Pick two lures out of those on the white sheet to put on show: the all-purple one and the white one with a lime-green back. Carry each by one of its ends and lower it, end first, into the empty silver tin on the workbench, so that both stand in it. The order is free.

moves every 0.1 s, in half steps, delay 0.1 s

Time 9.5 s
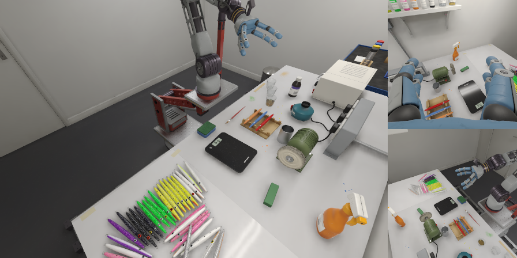C545 R561567429539537416409503459126t518426647i518574647m482574647r482426647e490537564

hold
B500499496
B500497485
B500495470
B500492456
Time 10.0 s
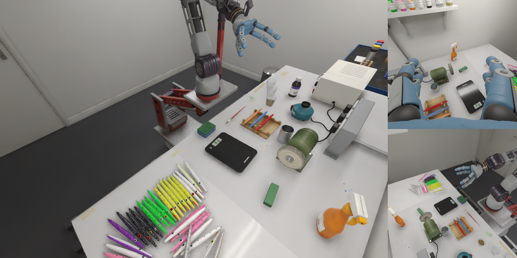C545 R557567426536537415408503462126t518426647i518574647m482574647r482426647e489537563

B500490444
B501488434
B502487427
B502487425
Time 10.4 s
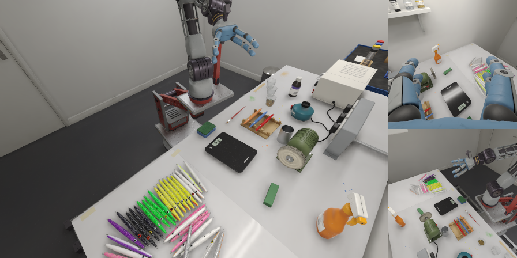C545 R529567410521537410402503478126t518426647i518574647m482574647r482426647e486537557

B503487425
B504488429
B504489436
B503491446
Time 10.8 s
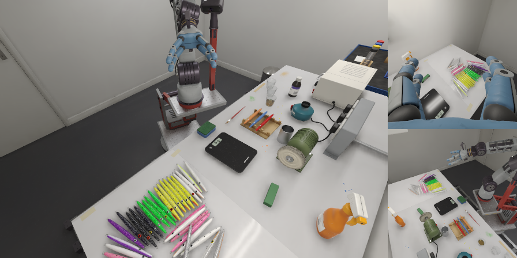C545 R491567396502537407400503499126t518426647i518574647m482574647r482426647e480537549

B503494458
B502496473
B501498488
hold
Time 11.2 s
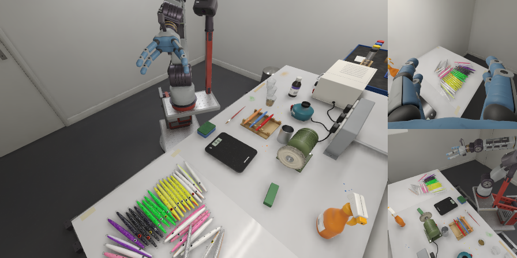C545 R471567392492537408401503510126t518426647i518574647m482574647r482426647e476537545

hold
hold
hold
hold
R496506489504500501500t500503500i500497500m500497500r500503500
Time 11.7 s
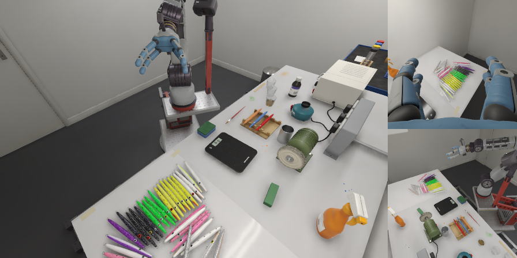C545 R471567392492537408401503510126t518426647i518574647m482574647r482426647e476537544

R491514477510500502500t500507500i500494500m500494500r500506500
R484524462515498505500t500509500i500491500m500491500r500509500
R480530453519496506500t500510500i500490500m500490500r500510500
R472540441523494507500t500509500i500489500m500489500r500511500
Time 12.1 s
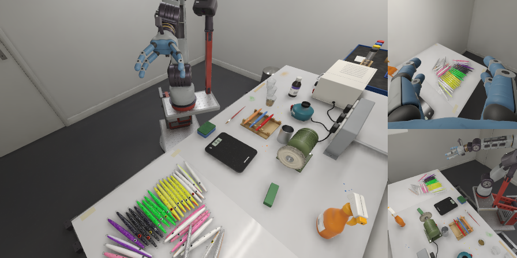C545 R469570388491543410400500510119t518433647i518568647m482568647r482432647e478534538

R467544435523490505500t500507500i500489500m500489500r500511500
R462548430521488505500t500505500i500489500m500489500r500511500
R458550429520486504500t500505500i500489500m500489500r500511500
R455556427520482504500t500506500i500489500m500489500r500511500
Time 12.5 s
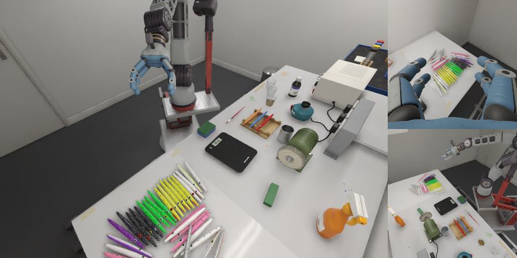C545 R463579375495557418400496503096t518442647i518555647m482555647r482445647e481526518

R451560426518478504500t500507500i500489500m500489500r500511500
R444566420514474501500t500508500i500489500m500489500r500511500
R438570419510470500500t500509500i500489500m500489500r500511500
R432574417507468497500t500509500i500488500m500488500r500512500
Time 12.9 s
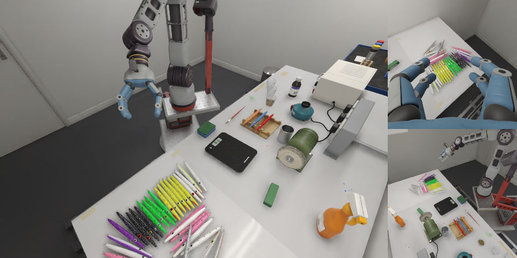C545 R453592360506567426401494487076t518450647i518542647m482542647r482458647e477521492

R432576419505466497500t500509500i500488500m500488500r500512500
R432580419503464497500t500509500i500495500m500495500r500505500
R433582424501462496500t500509500i500495500m500495500r500505500
R430586425497462493500t500510500i500497500m500497500r500503500
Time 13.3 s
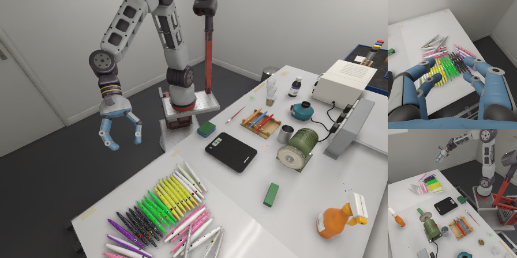C545 R439608343525570433407498463052t518461647i518529647m482529647r482470647e463526462

R432588428497464493500t500501499i500497499m500497499r500503499
R434590430495464495500t500508498i500487496m500487496r500513496
R435592432495462495500t500502500i500499500m500499500r500501500
R435598434495464493500t500504501
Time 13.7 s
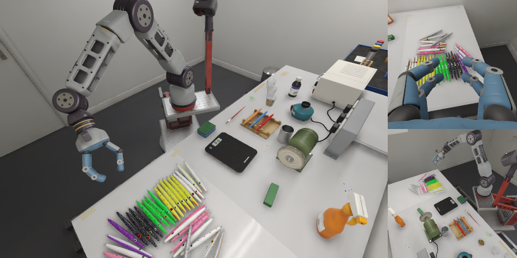C545 R426626328546567441421501439041t518468646i518525646m482525646r482475646e443542436

R440602438493466492500t500501500i500501501m500501501r500499501
R447606443491468494500t500502500i500503500m500503500r500497500
R456610449493472496500
R472606461493480496500
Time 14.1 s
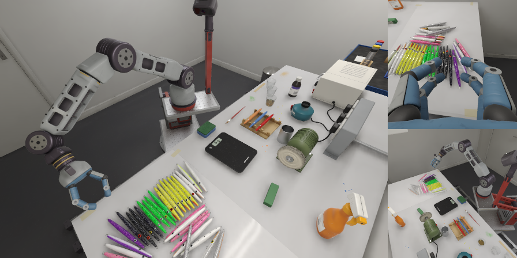C545 R413647315563562453439502421035t518473646i518524646m482524646r482476646e424570415

R485598474495488497500
R495576487
R502554492
R504526499
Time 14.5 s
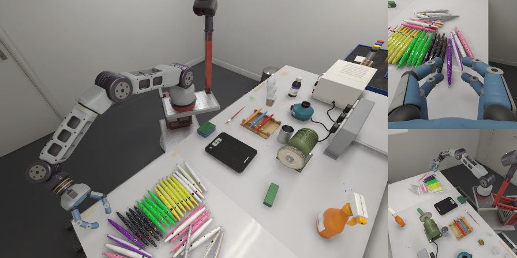C545 R410667309569559458448500415037t518474646i518526646m482526646r482474646e418594406

hold
R500498500
hold
R500500500t500502500i500499500m500499500r500501500
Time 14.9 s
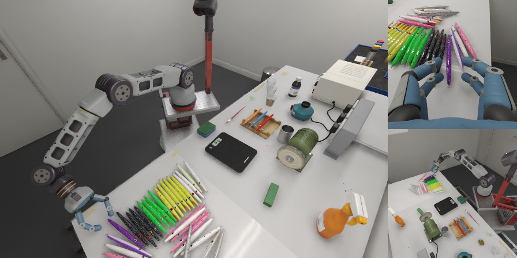C545 R410671309569559458447500415037t518474647i518526646m482526646r482474646e418595406

R500504502t500505500i500496500m500496500r500504500
R501508504
R501510506t500505500i500496500m500496500r500504500
R500508508t500505500i500496500m500496500r500504500
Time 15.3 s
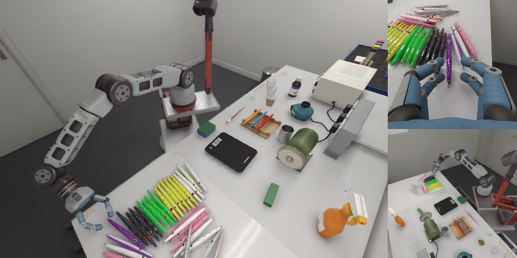C545 R410672310569559458447500415029t518478646i518523646m482523646r482477646e417595406

R500508508i500496500m500496500r500504500
R501510506i500496500m500496500r500504500
R499510506t500502499i500497499m500497499r500503499
R499510506t500506498i500492498m500492498r500508498
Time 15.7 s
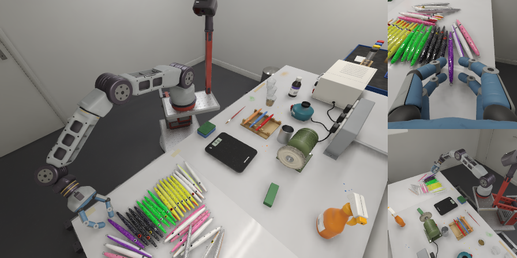C545 R410674311569559458447500415021t518482646i518519646m482519646r482481646e417595406

R501510506t500500501i500499500m500499500r500501500
R501512504t500501500i500498500m500498500r500502500
R500512502t500497501i500503501m500503501r500497501
R500512500i500502501m500502501r500498501
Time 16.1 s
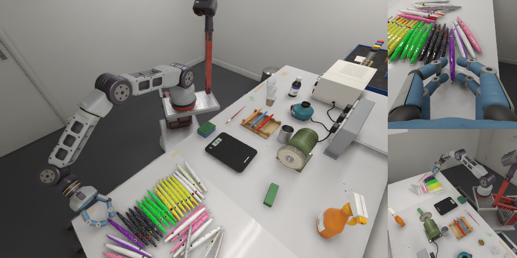C545 R410676312569559458447500415016t518484646i518516646m482516646r482484646e417595406

R500512500
R500512500
R500512500
R500512500
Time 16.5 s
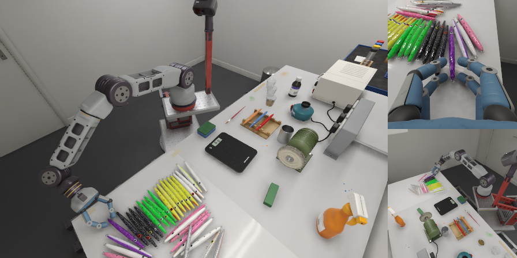C545 R410678312569559458447500415019t518483646i518518646m482518646r482482646e417596406

R500512500
R500500500
hold
hold
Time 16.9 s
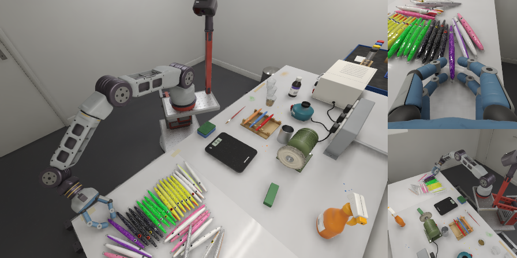C545 R410679312569559458447500415019t518483646i518518646m482518646r482482646e416597406

hold
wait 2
R521502488
R538502478t500501500i500499500m500499500r500501500
R533502481t500504500i500495500m500495500r500504500
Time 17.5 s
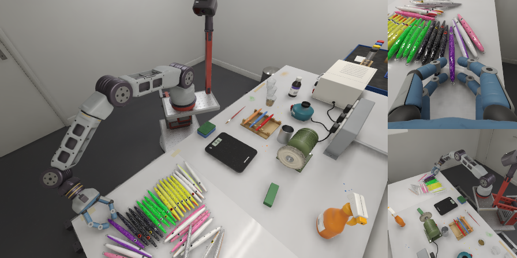C545 R413679311569559458447500415019t518483646i518518646m482518646r482483646e417597405

hold
Rt500504500i500495500m500496500r500504500
Rt500504500i500495500m500495500r500504500
Rt500504500i500495500m500495500r500504500
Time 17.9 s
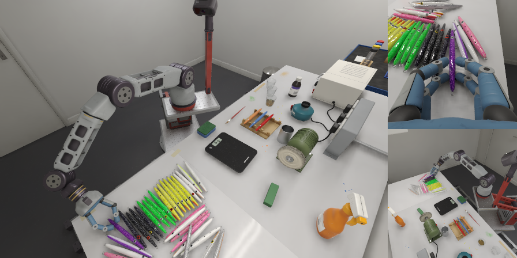C545 R416679309569559458447500415010t518487646i518513646m482514646r482486646e419596404

Rt500504500i500495500m500499500r500499500
Rt500504500i500495500m500501500r500499500
Rt500504500i500495500
Rt500504500
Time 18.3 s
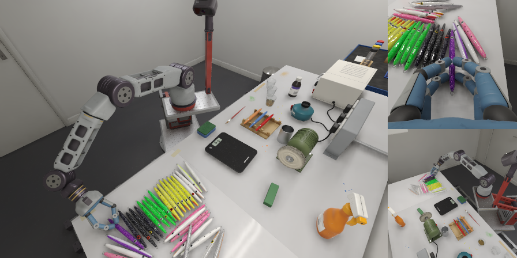C545 R416679309568559458447500415000t518492646i518507647m482513647r482486647e419596404

Rt500502499i500496498m500494498r500505498
Ri500496497
hold
Rt500503499i500495498m500493498r500506499
hold
R500500500t500503499
R500490498502500500500r500506498
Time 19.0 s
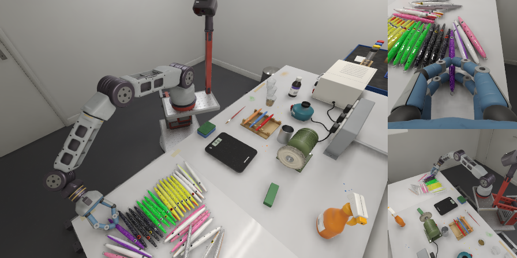C545 R416679309568559458447500415000t518493646i518506646m482512647r482486646e419596404

R502476498502500502500
R505452497501500504500
R510436494503500505500
R519422488505500507500
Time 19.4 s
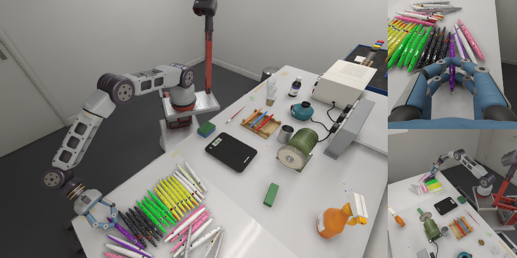C545 R416674309568561458447500415000t518493646i518506646m482512647r482487647e421593405

R531414480505500507500
R547406472505500507500
R562404462505500507500
R571398456505500507500
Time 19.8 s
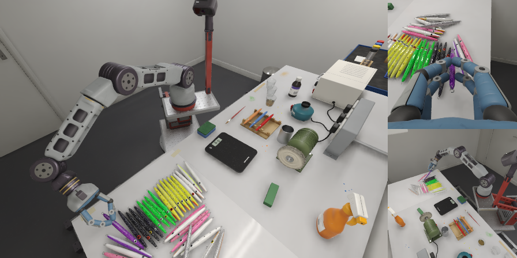C545 R422657305564565460447500415000t518493646i518506646m482512647r482487647e427582406

R571394456
R564386469500500502500
R558382486498498502500i500496498
R572392510495496503500
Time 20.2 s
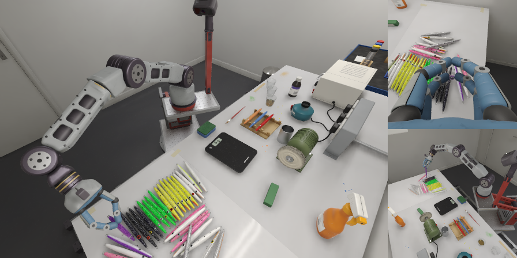C545 R436635297562569462447500415000t518493646i518506646m482512647r482487647e437575405

R590412530493494505500
R603430551490490506500t500502499
R607444563490490506500
R609458571492488507500
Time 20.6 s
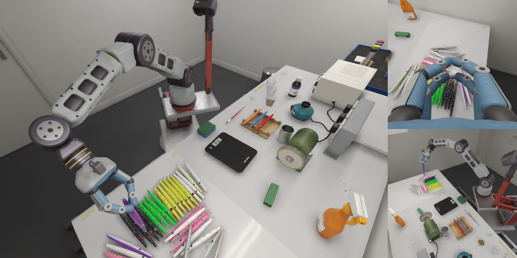C545 R454615302561569461451494413000t518493646i518506646m482512647r482487647e448557414

R608464575492488507500
R608470577492486507500
R607470579492484507500
R607474581492484507500
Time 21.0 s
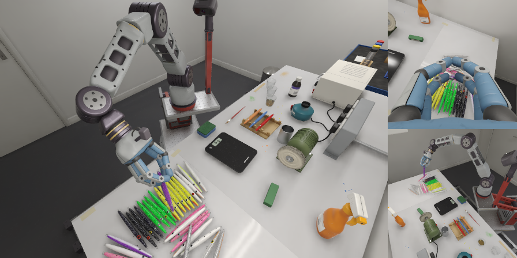C545 R477607317561569462459486410000t518493646i518506646m482512647r482487647e461540430

R607478583493484505500
R606480585493484505500
R604480584495484505500
R604480586495482505500
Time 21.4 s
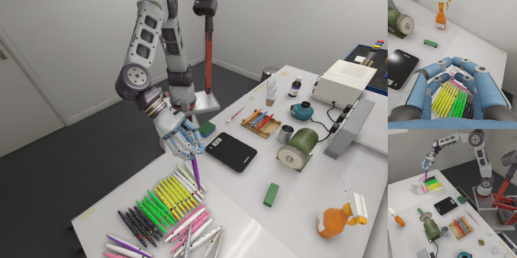C545 R499603335562570465470479407000t518493646i518506646m482512647r482487647e471530446

R604484586495482505500
R603486588495482505500
R601488588495482505500
R601488588495480503500
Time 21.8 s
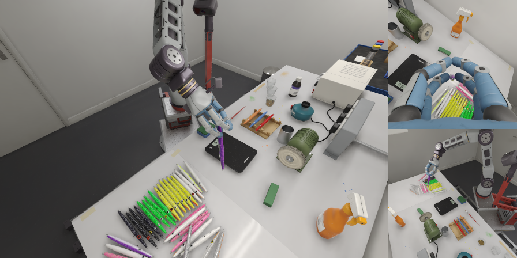C545 R521599353564571469483474405000t518493646i518506646m482512647r482487647e478525462

R603488588495480503500
R603490590495480503500
R601490590495480503500
R601492590495480503500
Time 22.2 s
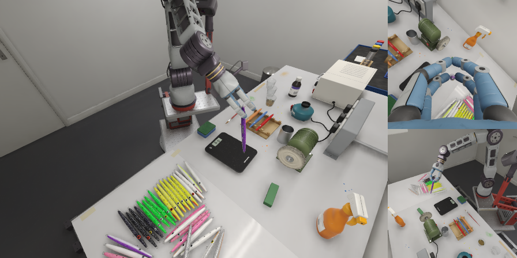C545 R543597372565572475497470405000t518493646i518506646m482512647r482487647e480522474

R601494590495480503500
R601496592495480503500
R601498590496480501500
R603502590494478501500
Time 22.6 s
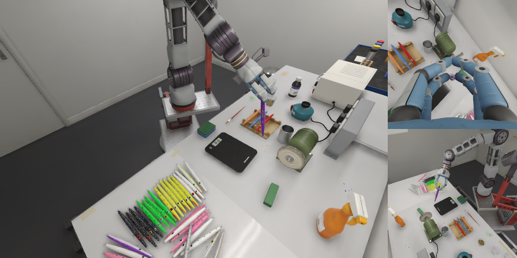C545 R564596391566573482511467406000t518493646i518506646m482512647r482487647e480522482

R603506588494478501500
R598512583496482501500
R594520576496484501500
R586530566496486501500
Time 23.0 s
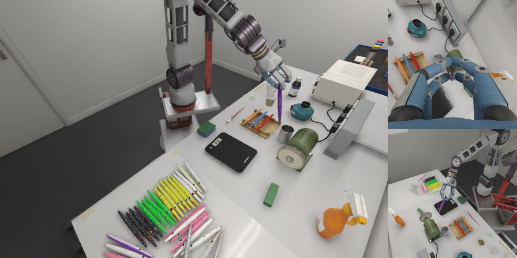C545 R586597409567573488525463410000t518493646i518506646m482512647r482487647e482522482

R576538556498488500500
R563546539500492500500
R552550526
R536546514
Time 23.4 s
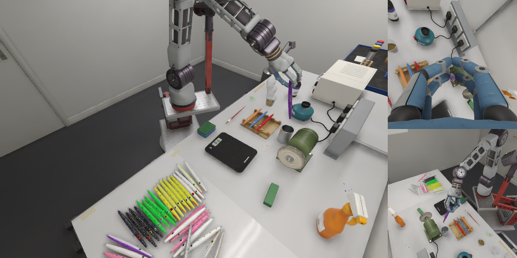C545 R602605421567574492532461414000t518493646i518506646m482512647r482487647e490523478

R523536507
R510518502
R504506501
hold
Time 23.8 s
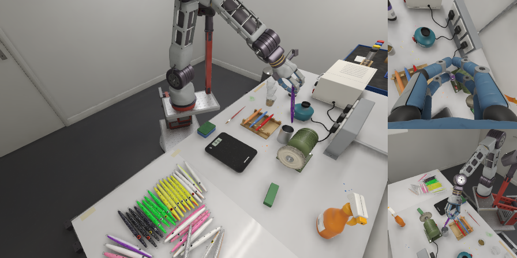C545 R608613423567574493533462414000t518493646i518506646m482512647r482487647e496524475

R500500500
Ri500497498
hold
R498502500
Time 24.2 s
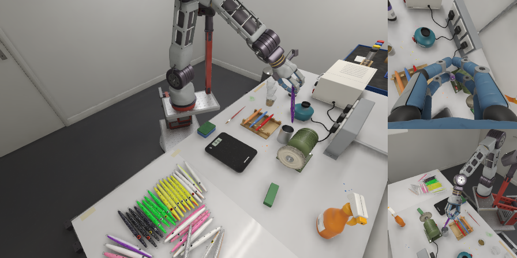C545 R608613423567573493533462414000t518493646i518506646m482512647r482487647e496524475

R495510503498498498500t500501499
R493520505
R492530507i500496499
R492538507t500502499
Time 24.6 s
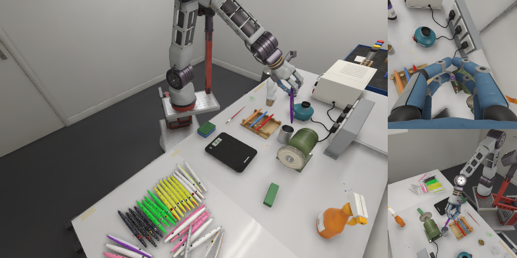C545 R607615424568573493533461414000t518493646i518506646m482512647r482487647e495524475

R496552501
R501564494
R506568489
R506564491
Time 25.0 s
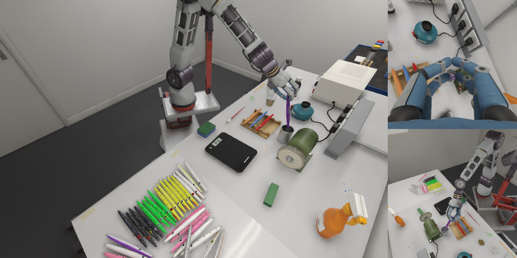C545 R606625424568573493533461414000t518493646i518506646m482512647r482487647e500525472

R504558493
R503550495
R503538495
R503528497
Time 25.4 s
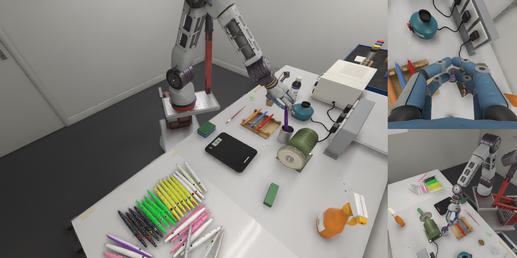C545 R607637422568573493533461414000t518493646i518506646m482512647r482487647e507528467

R500520500
R499514504
R497508505
R497506505
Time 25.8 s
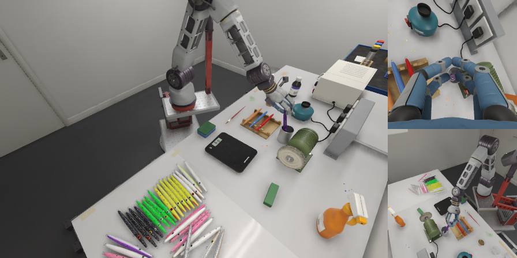C545 R607642422568573493533461414000t518493646i518506646m482512647r482487647e510529465

hold
R500502502
hold
hold
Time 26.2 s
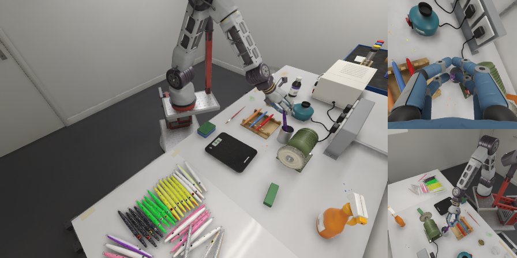C545 R607643423568573493533461414000t518493646i518506646m482512647r482487647e510529465

hold
Rt500499500i500501500m500497499r500503499
Rt500492500i500509500m500503499r500497499
Rt500487501i500514501m500507500r500494500
Rm500508500r500494500
hold
Rt500499500i500503500m500503500
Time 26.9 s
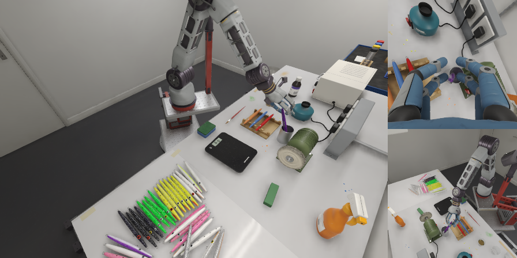C545 R607643423568573493533461414019t518482647i518517647m482517647r482482646e510529465

hold
hold
hold
R500484502
R499464504
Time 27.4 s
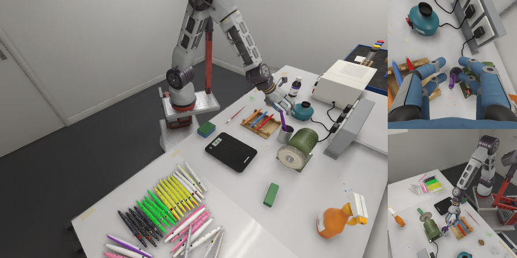C545 R607643423568573493533461414023t518480647i518520647m482520647r482480647e510529465

R488440499500502500500
R467426491502506498500
R432430475509516496500
R401450458514524493500
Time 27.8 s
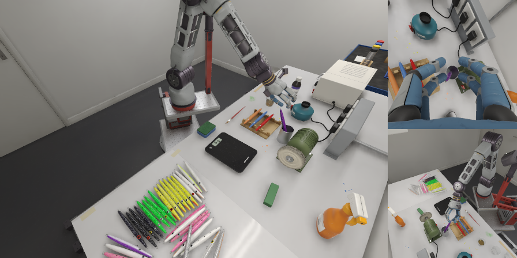C545 R602630422569572492530461413023t518480647i518520647m482520647r482480647e502526470

R383474447516528493500
R379490447516530493500
R379504445514530493500
R377512444512530492500
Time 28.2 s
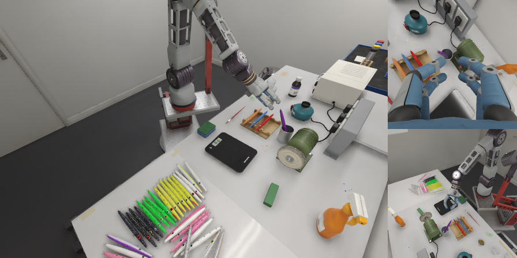C545 R578625411570570485509471405023t518480647i518520647m482520647r482480647e487523476

R377520444511530494500
R377522446511530494500
R378526449511532494500
R378530449511532494500
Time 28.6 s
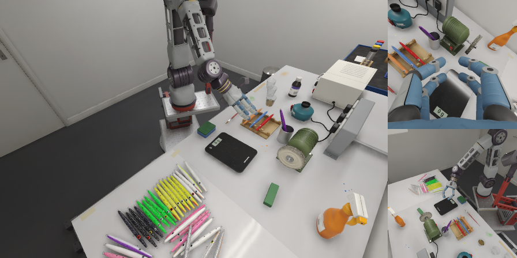C545 R552628400570567476487479403023t518480647i518520647m482520647r482480647e481522479

R380532449510532494500
R378534449509532496500
R379536453509532496500
R379540453509532496500
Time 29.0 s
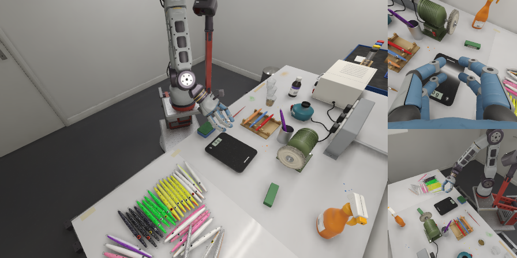C545 R527634390567566465464488407023t518480647i518520647m482520647r482480647e478522474

R379544455507534495500
R380546457507534495500
R382550462505534495500
R383556464505534495500
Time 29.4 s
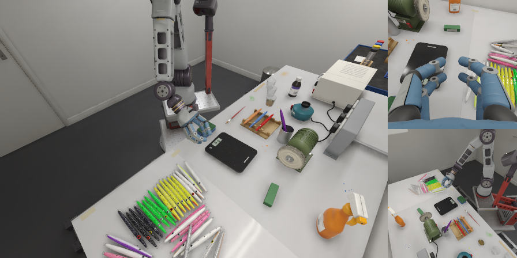C545 R502643380560565454443495418023t518480647i518520647m482520647r482480647e473524464

R388568469503534495500
R400578472503534495500
R425588477501528496500
R452590483500518500500
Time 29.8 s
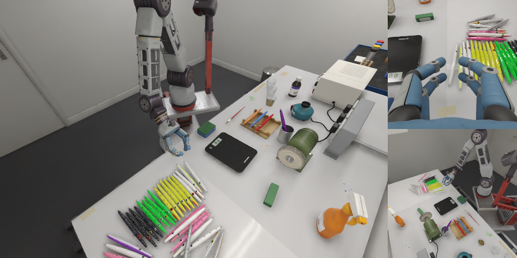C545 R479658374551564442425500434023t518480647i518520647m482520647r482480647e462530448

R480578489
R497554493
R505530497
hold
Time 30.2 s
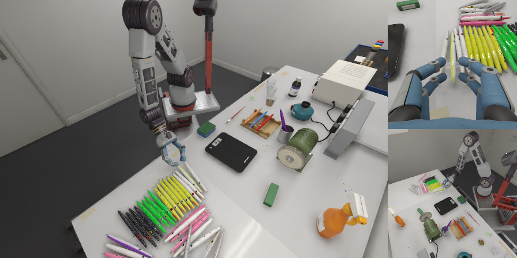C545 R475672372548564440422500438023t518480647i518520647m482520647r482480647e454540433

hold
hold
R498502502t500501500i500498500m500499500r500501500
R497504503t500505498i500493498m500494498r500506498
R495506505500502498500t500502500i500498500m500498500r500501500
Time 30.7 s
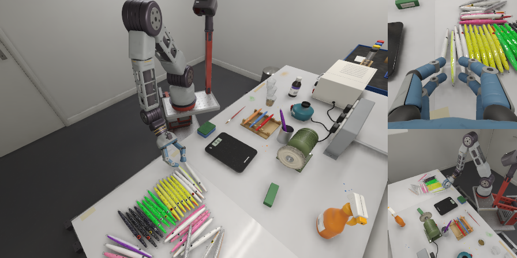C545 R475673372547564440422499438022t518481647i518519647m482520647r482480647e454541431

R495506505t500502499i500497499m500497499r500503499
R495508505t500499501i500502501m500501501r500499501
R500510502502500500500
R500512500
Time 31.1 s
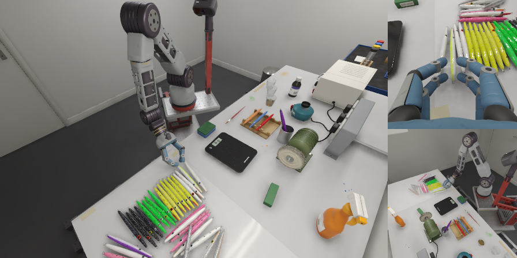C545 R474674373547564439421500439017t518483646i518516646m482517646r482483646e453542430

R500512500i500501500
R500512500
R500512500
R500512500
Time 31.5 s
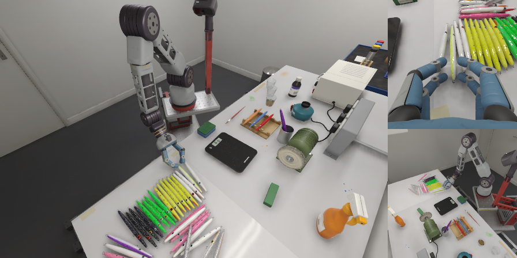C545 R474677373547564440421501438019t518483647i518517647m482518647r482482647e452543428

R500512500
R500512500
R500512500
R500500500
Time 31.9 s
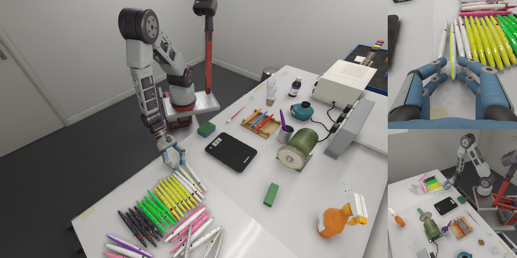C545 R474679373547564440421500438019t518483647i518518647m482517646r482482647e451545426

hold
hold
hold
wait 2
R514502483
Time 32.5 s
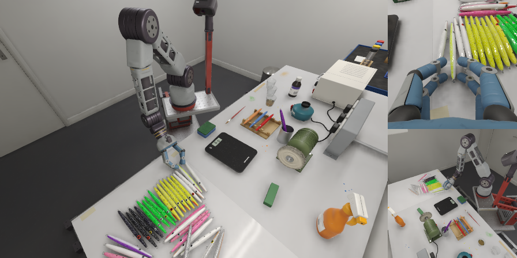C545 R474679373547564440421501438019t518483647i518518647m482518647r482482647e451545426

R528502467t500502500i500498500m500498500r500502500
R523502472t500505500i500495500m500495500r500505500
R508502490t500505500
Rt500505500i500495500m500496500r500504500
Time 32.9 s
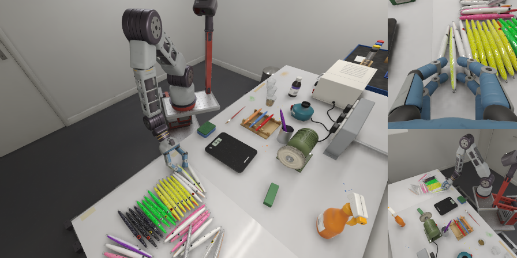C545 R478679368547565440421500438016t518484647i518516647m482516646r482484646e455546424

Rt500505500i500495500m500495500r500505500
Rt500505500i500495500m500495500r500505500
Rt500505500i500495500m500500499r500501500
Rt500505500i500495500m500500499r500500499
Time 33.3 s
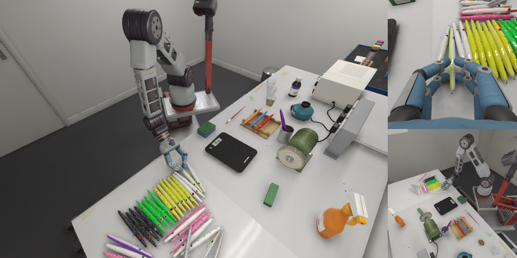C545 R478679368547565440421500438004t518491647i518510647m482513647r482487647e455546424

Rt500501499i500498499m500497499r500503499
Rt500503498i500494497m500491498r500508497
Rt500506496i500490494m500486495r500513495
Rt500508496i500488494m500484494r500515494
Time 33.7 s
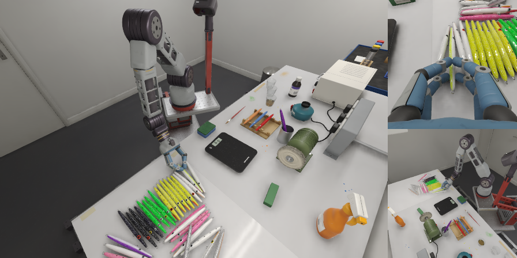C545 R478679368547564440421500438000t518494646i518507646m482512647r482487647e455546424

Rt500502499i500497499m500493498r500506498
R502500500
R502490498m500494498
R502476498
R503456497
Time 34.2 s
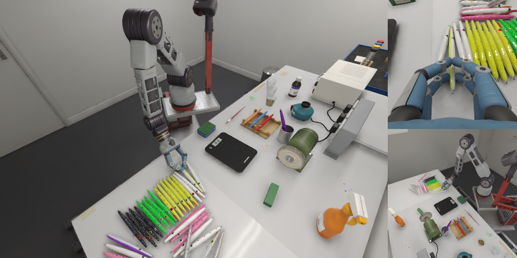C545 R478678368547565440421501438000t518494646i518507646m482512647r482488647e455545425

R506440493502498502500
R512426484t500502499i500497499
R518418475502500502500
R529412463503500503500
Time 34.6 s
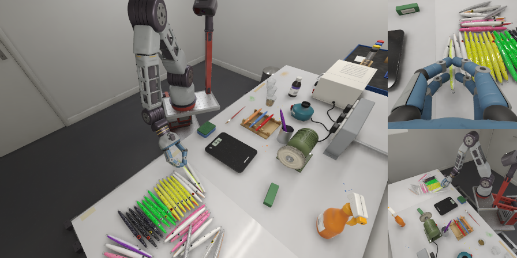C545 R480666366547565441422500438000t518494646i518507646m482512647r482488647e460537435

R539408451503500503500
R548406439503500503500
R553402436
R547392447
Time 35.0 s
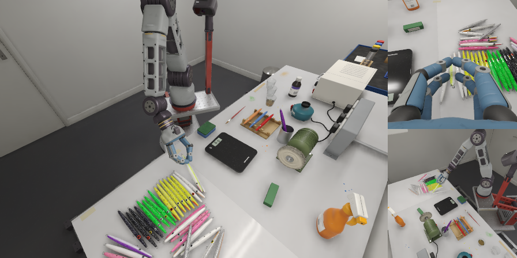C545 R487648357546568442422500438000t518494646i518507646m482512647r482488647e469529448

R542384466500500498500
R557392490505496497500
R582408510508492493500
R601426526510490492500
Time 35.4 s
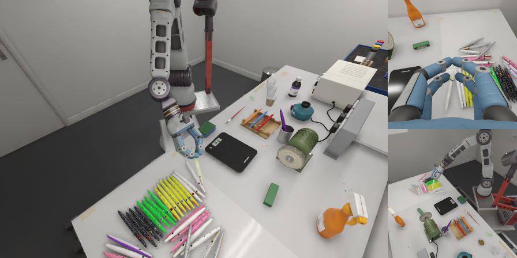C545 R498625349546569444422501437000t518494646i518507646m482512647r482488647e474525459

R609438536512488492500
R612450541514488493500
R613458545514488493500
R614464548514488493500
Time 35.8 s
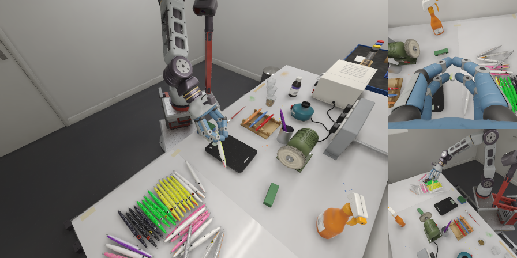C545 R520612356554571454428510431000t518494646i518507646m482512647r482488647e478523468

R616468550514486493500
R616472550514486493500
R615476552514486493500
R615478554516486493500
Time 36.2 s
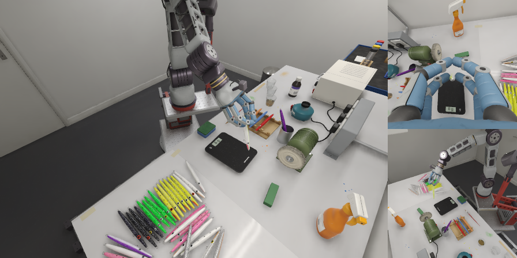C545 R544605367560572466435520427000t518494646i518507646m482512647r482488647e481523471

R615482554515488495500
R617488554515488495500
R615492554513488495500
R609502553513490497500
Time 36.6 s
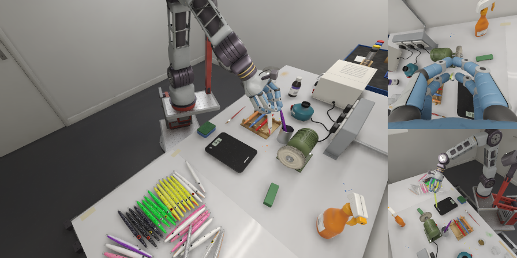C545 R569601378565573479442530424000t518494646i518507646m482512647r482488647e486523470

R603508551511490496500
R592518545509492498500
R579528540507494497500
R564536535505496497500
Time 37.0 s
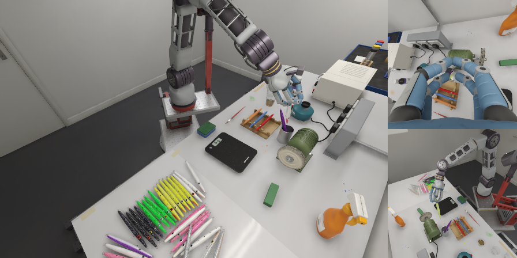C545 R591603389567573490448537423000t518494646i518507646m482512647r482488647e494525466

R551542528
R536540520
R524532513
R511516506
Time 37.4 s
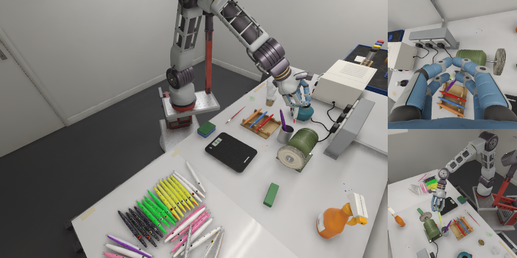C545 R602611395568573492450539423000t518494646i518507646m482512647r482488647e500527463

R502504502
hold
hold
R500500500
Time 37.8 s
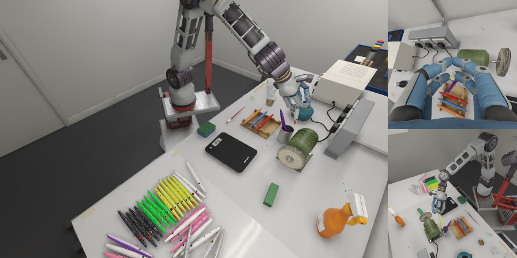C545 R603613396568573492450539423000t518494646i518507646m482512647r482488647e501528463

hold
hold
R495512503502500502500
R490524506
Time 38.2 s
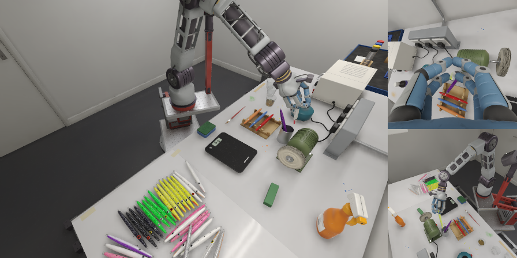C545 R603613396568573492450539423000t518494646i518507646m482512647r482488647e501528463

R488534510
R487538512
R494552509
R505564507
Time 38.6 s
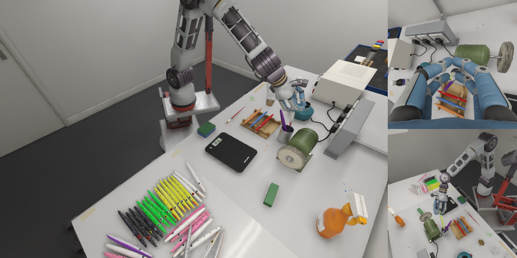C545 R601619398567573493449539423000t518494646i518507646m482512647r482488647e502528462

R511568505
R511564505
R510558502
R508550502
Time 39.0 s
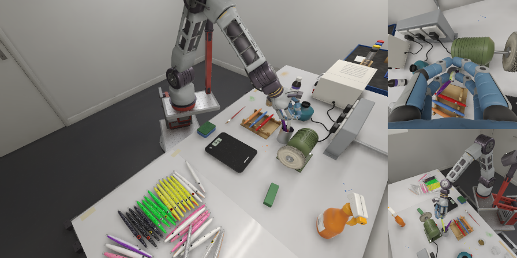C545 R603633399567573493449539423000t518494646i518507646m482512647r482488647e507531458

R504538501
R504528501
R504518501
R503512503
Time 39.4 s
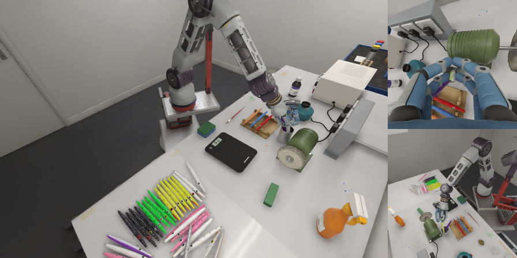C545 R604641399568573493449539423000t518494646i518507646m482512647r482488647e511533454

hold
R502502502
hold
hold
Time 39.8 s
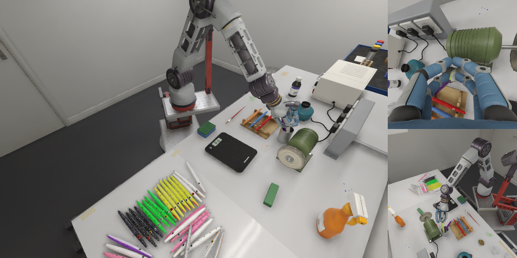C545 R604643400567573493449539423000t518494646i518507646m482512647r482488647e512534454

hold
Rt500501499i500498499m500495498r500505498
Rt500495500i500504500m500500499r500500499
Rt500489501i500511501m500506500r500495500
Rt500488501i500513501m500508500r500493500
Rm500508500r500493500
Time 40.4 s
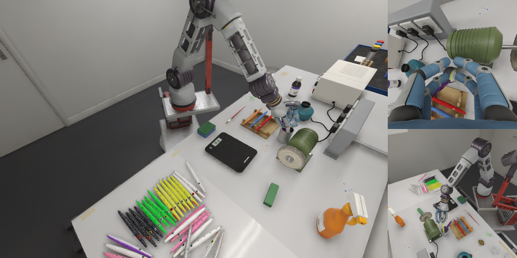C545 R605643400567573493449539423010t518487646i518512646m482515646r482485646e512534454

Rm500504500r500496500
hold
hold
R500494500t500497500i500503500m500502500r500497500
R498482498t500493500i500506500m500506500r500494500
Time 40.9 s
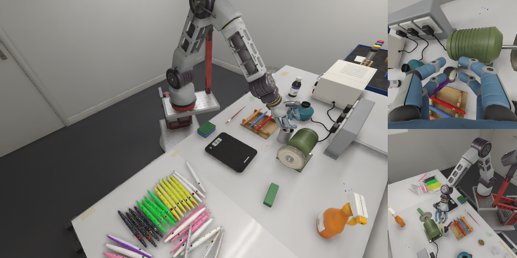C545 R605643400567573493449539423024t518481647i518520647m482520647r482480647e512534454

R497464497t500490500i500509500m500509500r500491500
R493444496t500489500i500511500m500511500r500489500
R482424498
R467412501
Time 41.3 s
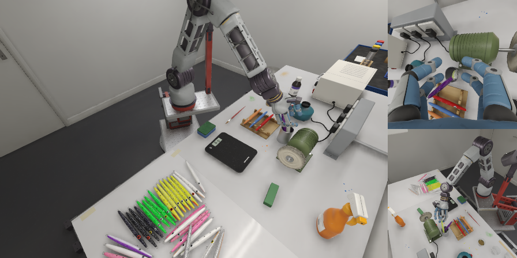C545 R604636399568573493449539423041t518471647i518528647m482528647r482472647e509532456

R454408502
R451414501
R454432502
R467452503
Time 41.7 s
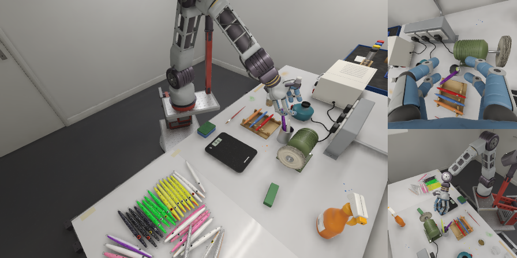C545 R595618400568573493449539423050t518467647i518533647m482533647r482467647e497526465

R479470502
hold
hold
hold
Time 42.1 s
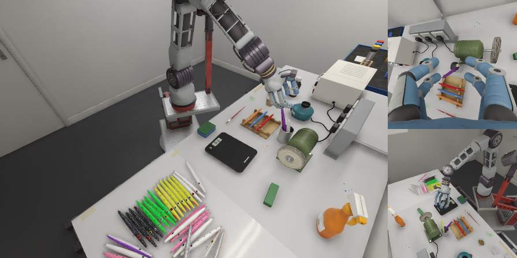C545 R590610400568573493449539423050t518467647i518533647m482533647r482467647e492524470

R500500500
hold
hold
hold
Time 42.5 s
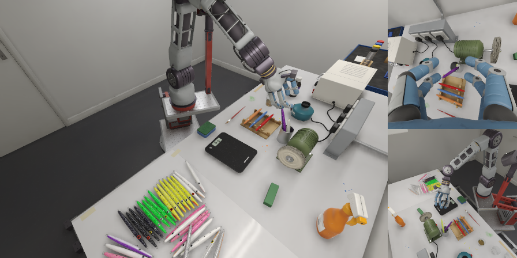C545 R590610400567573493449539423050t518467647i518533647m482533647r482467647e492524470

hold
hold
hold
hold
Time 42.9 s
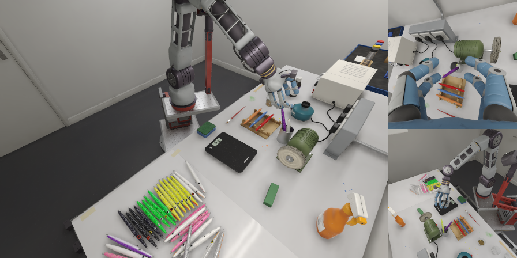C545 R590610400567573493449539423050t518467647i518533647m482533647r482467647e492524470

done
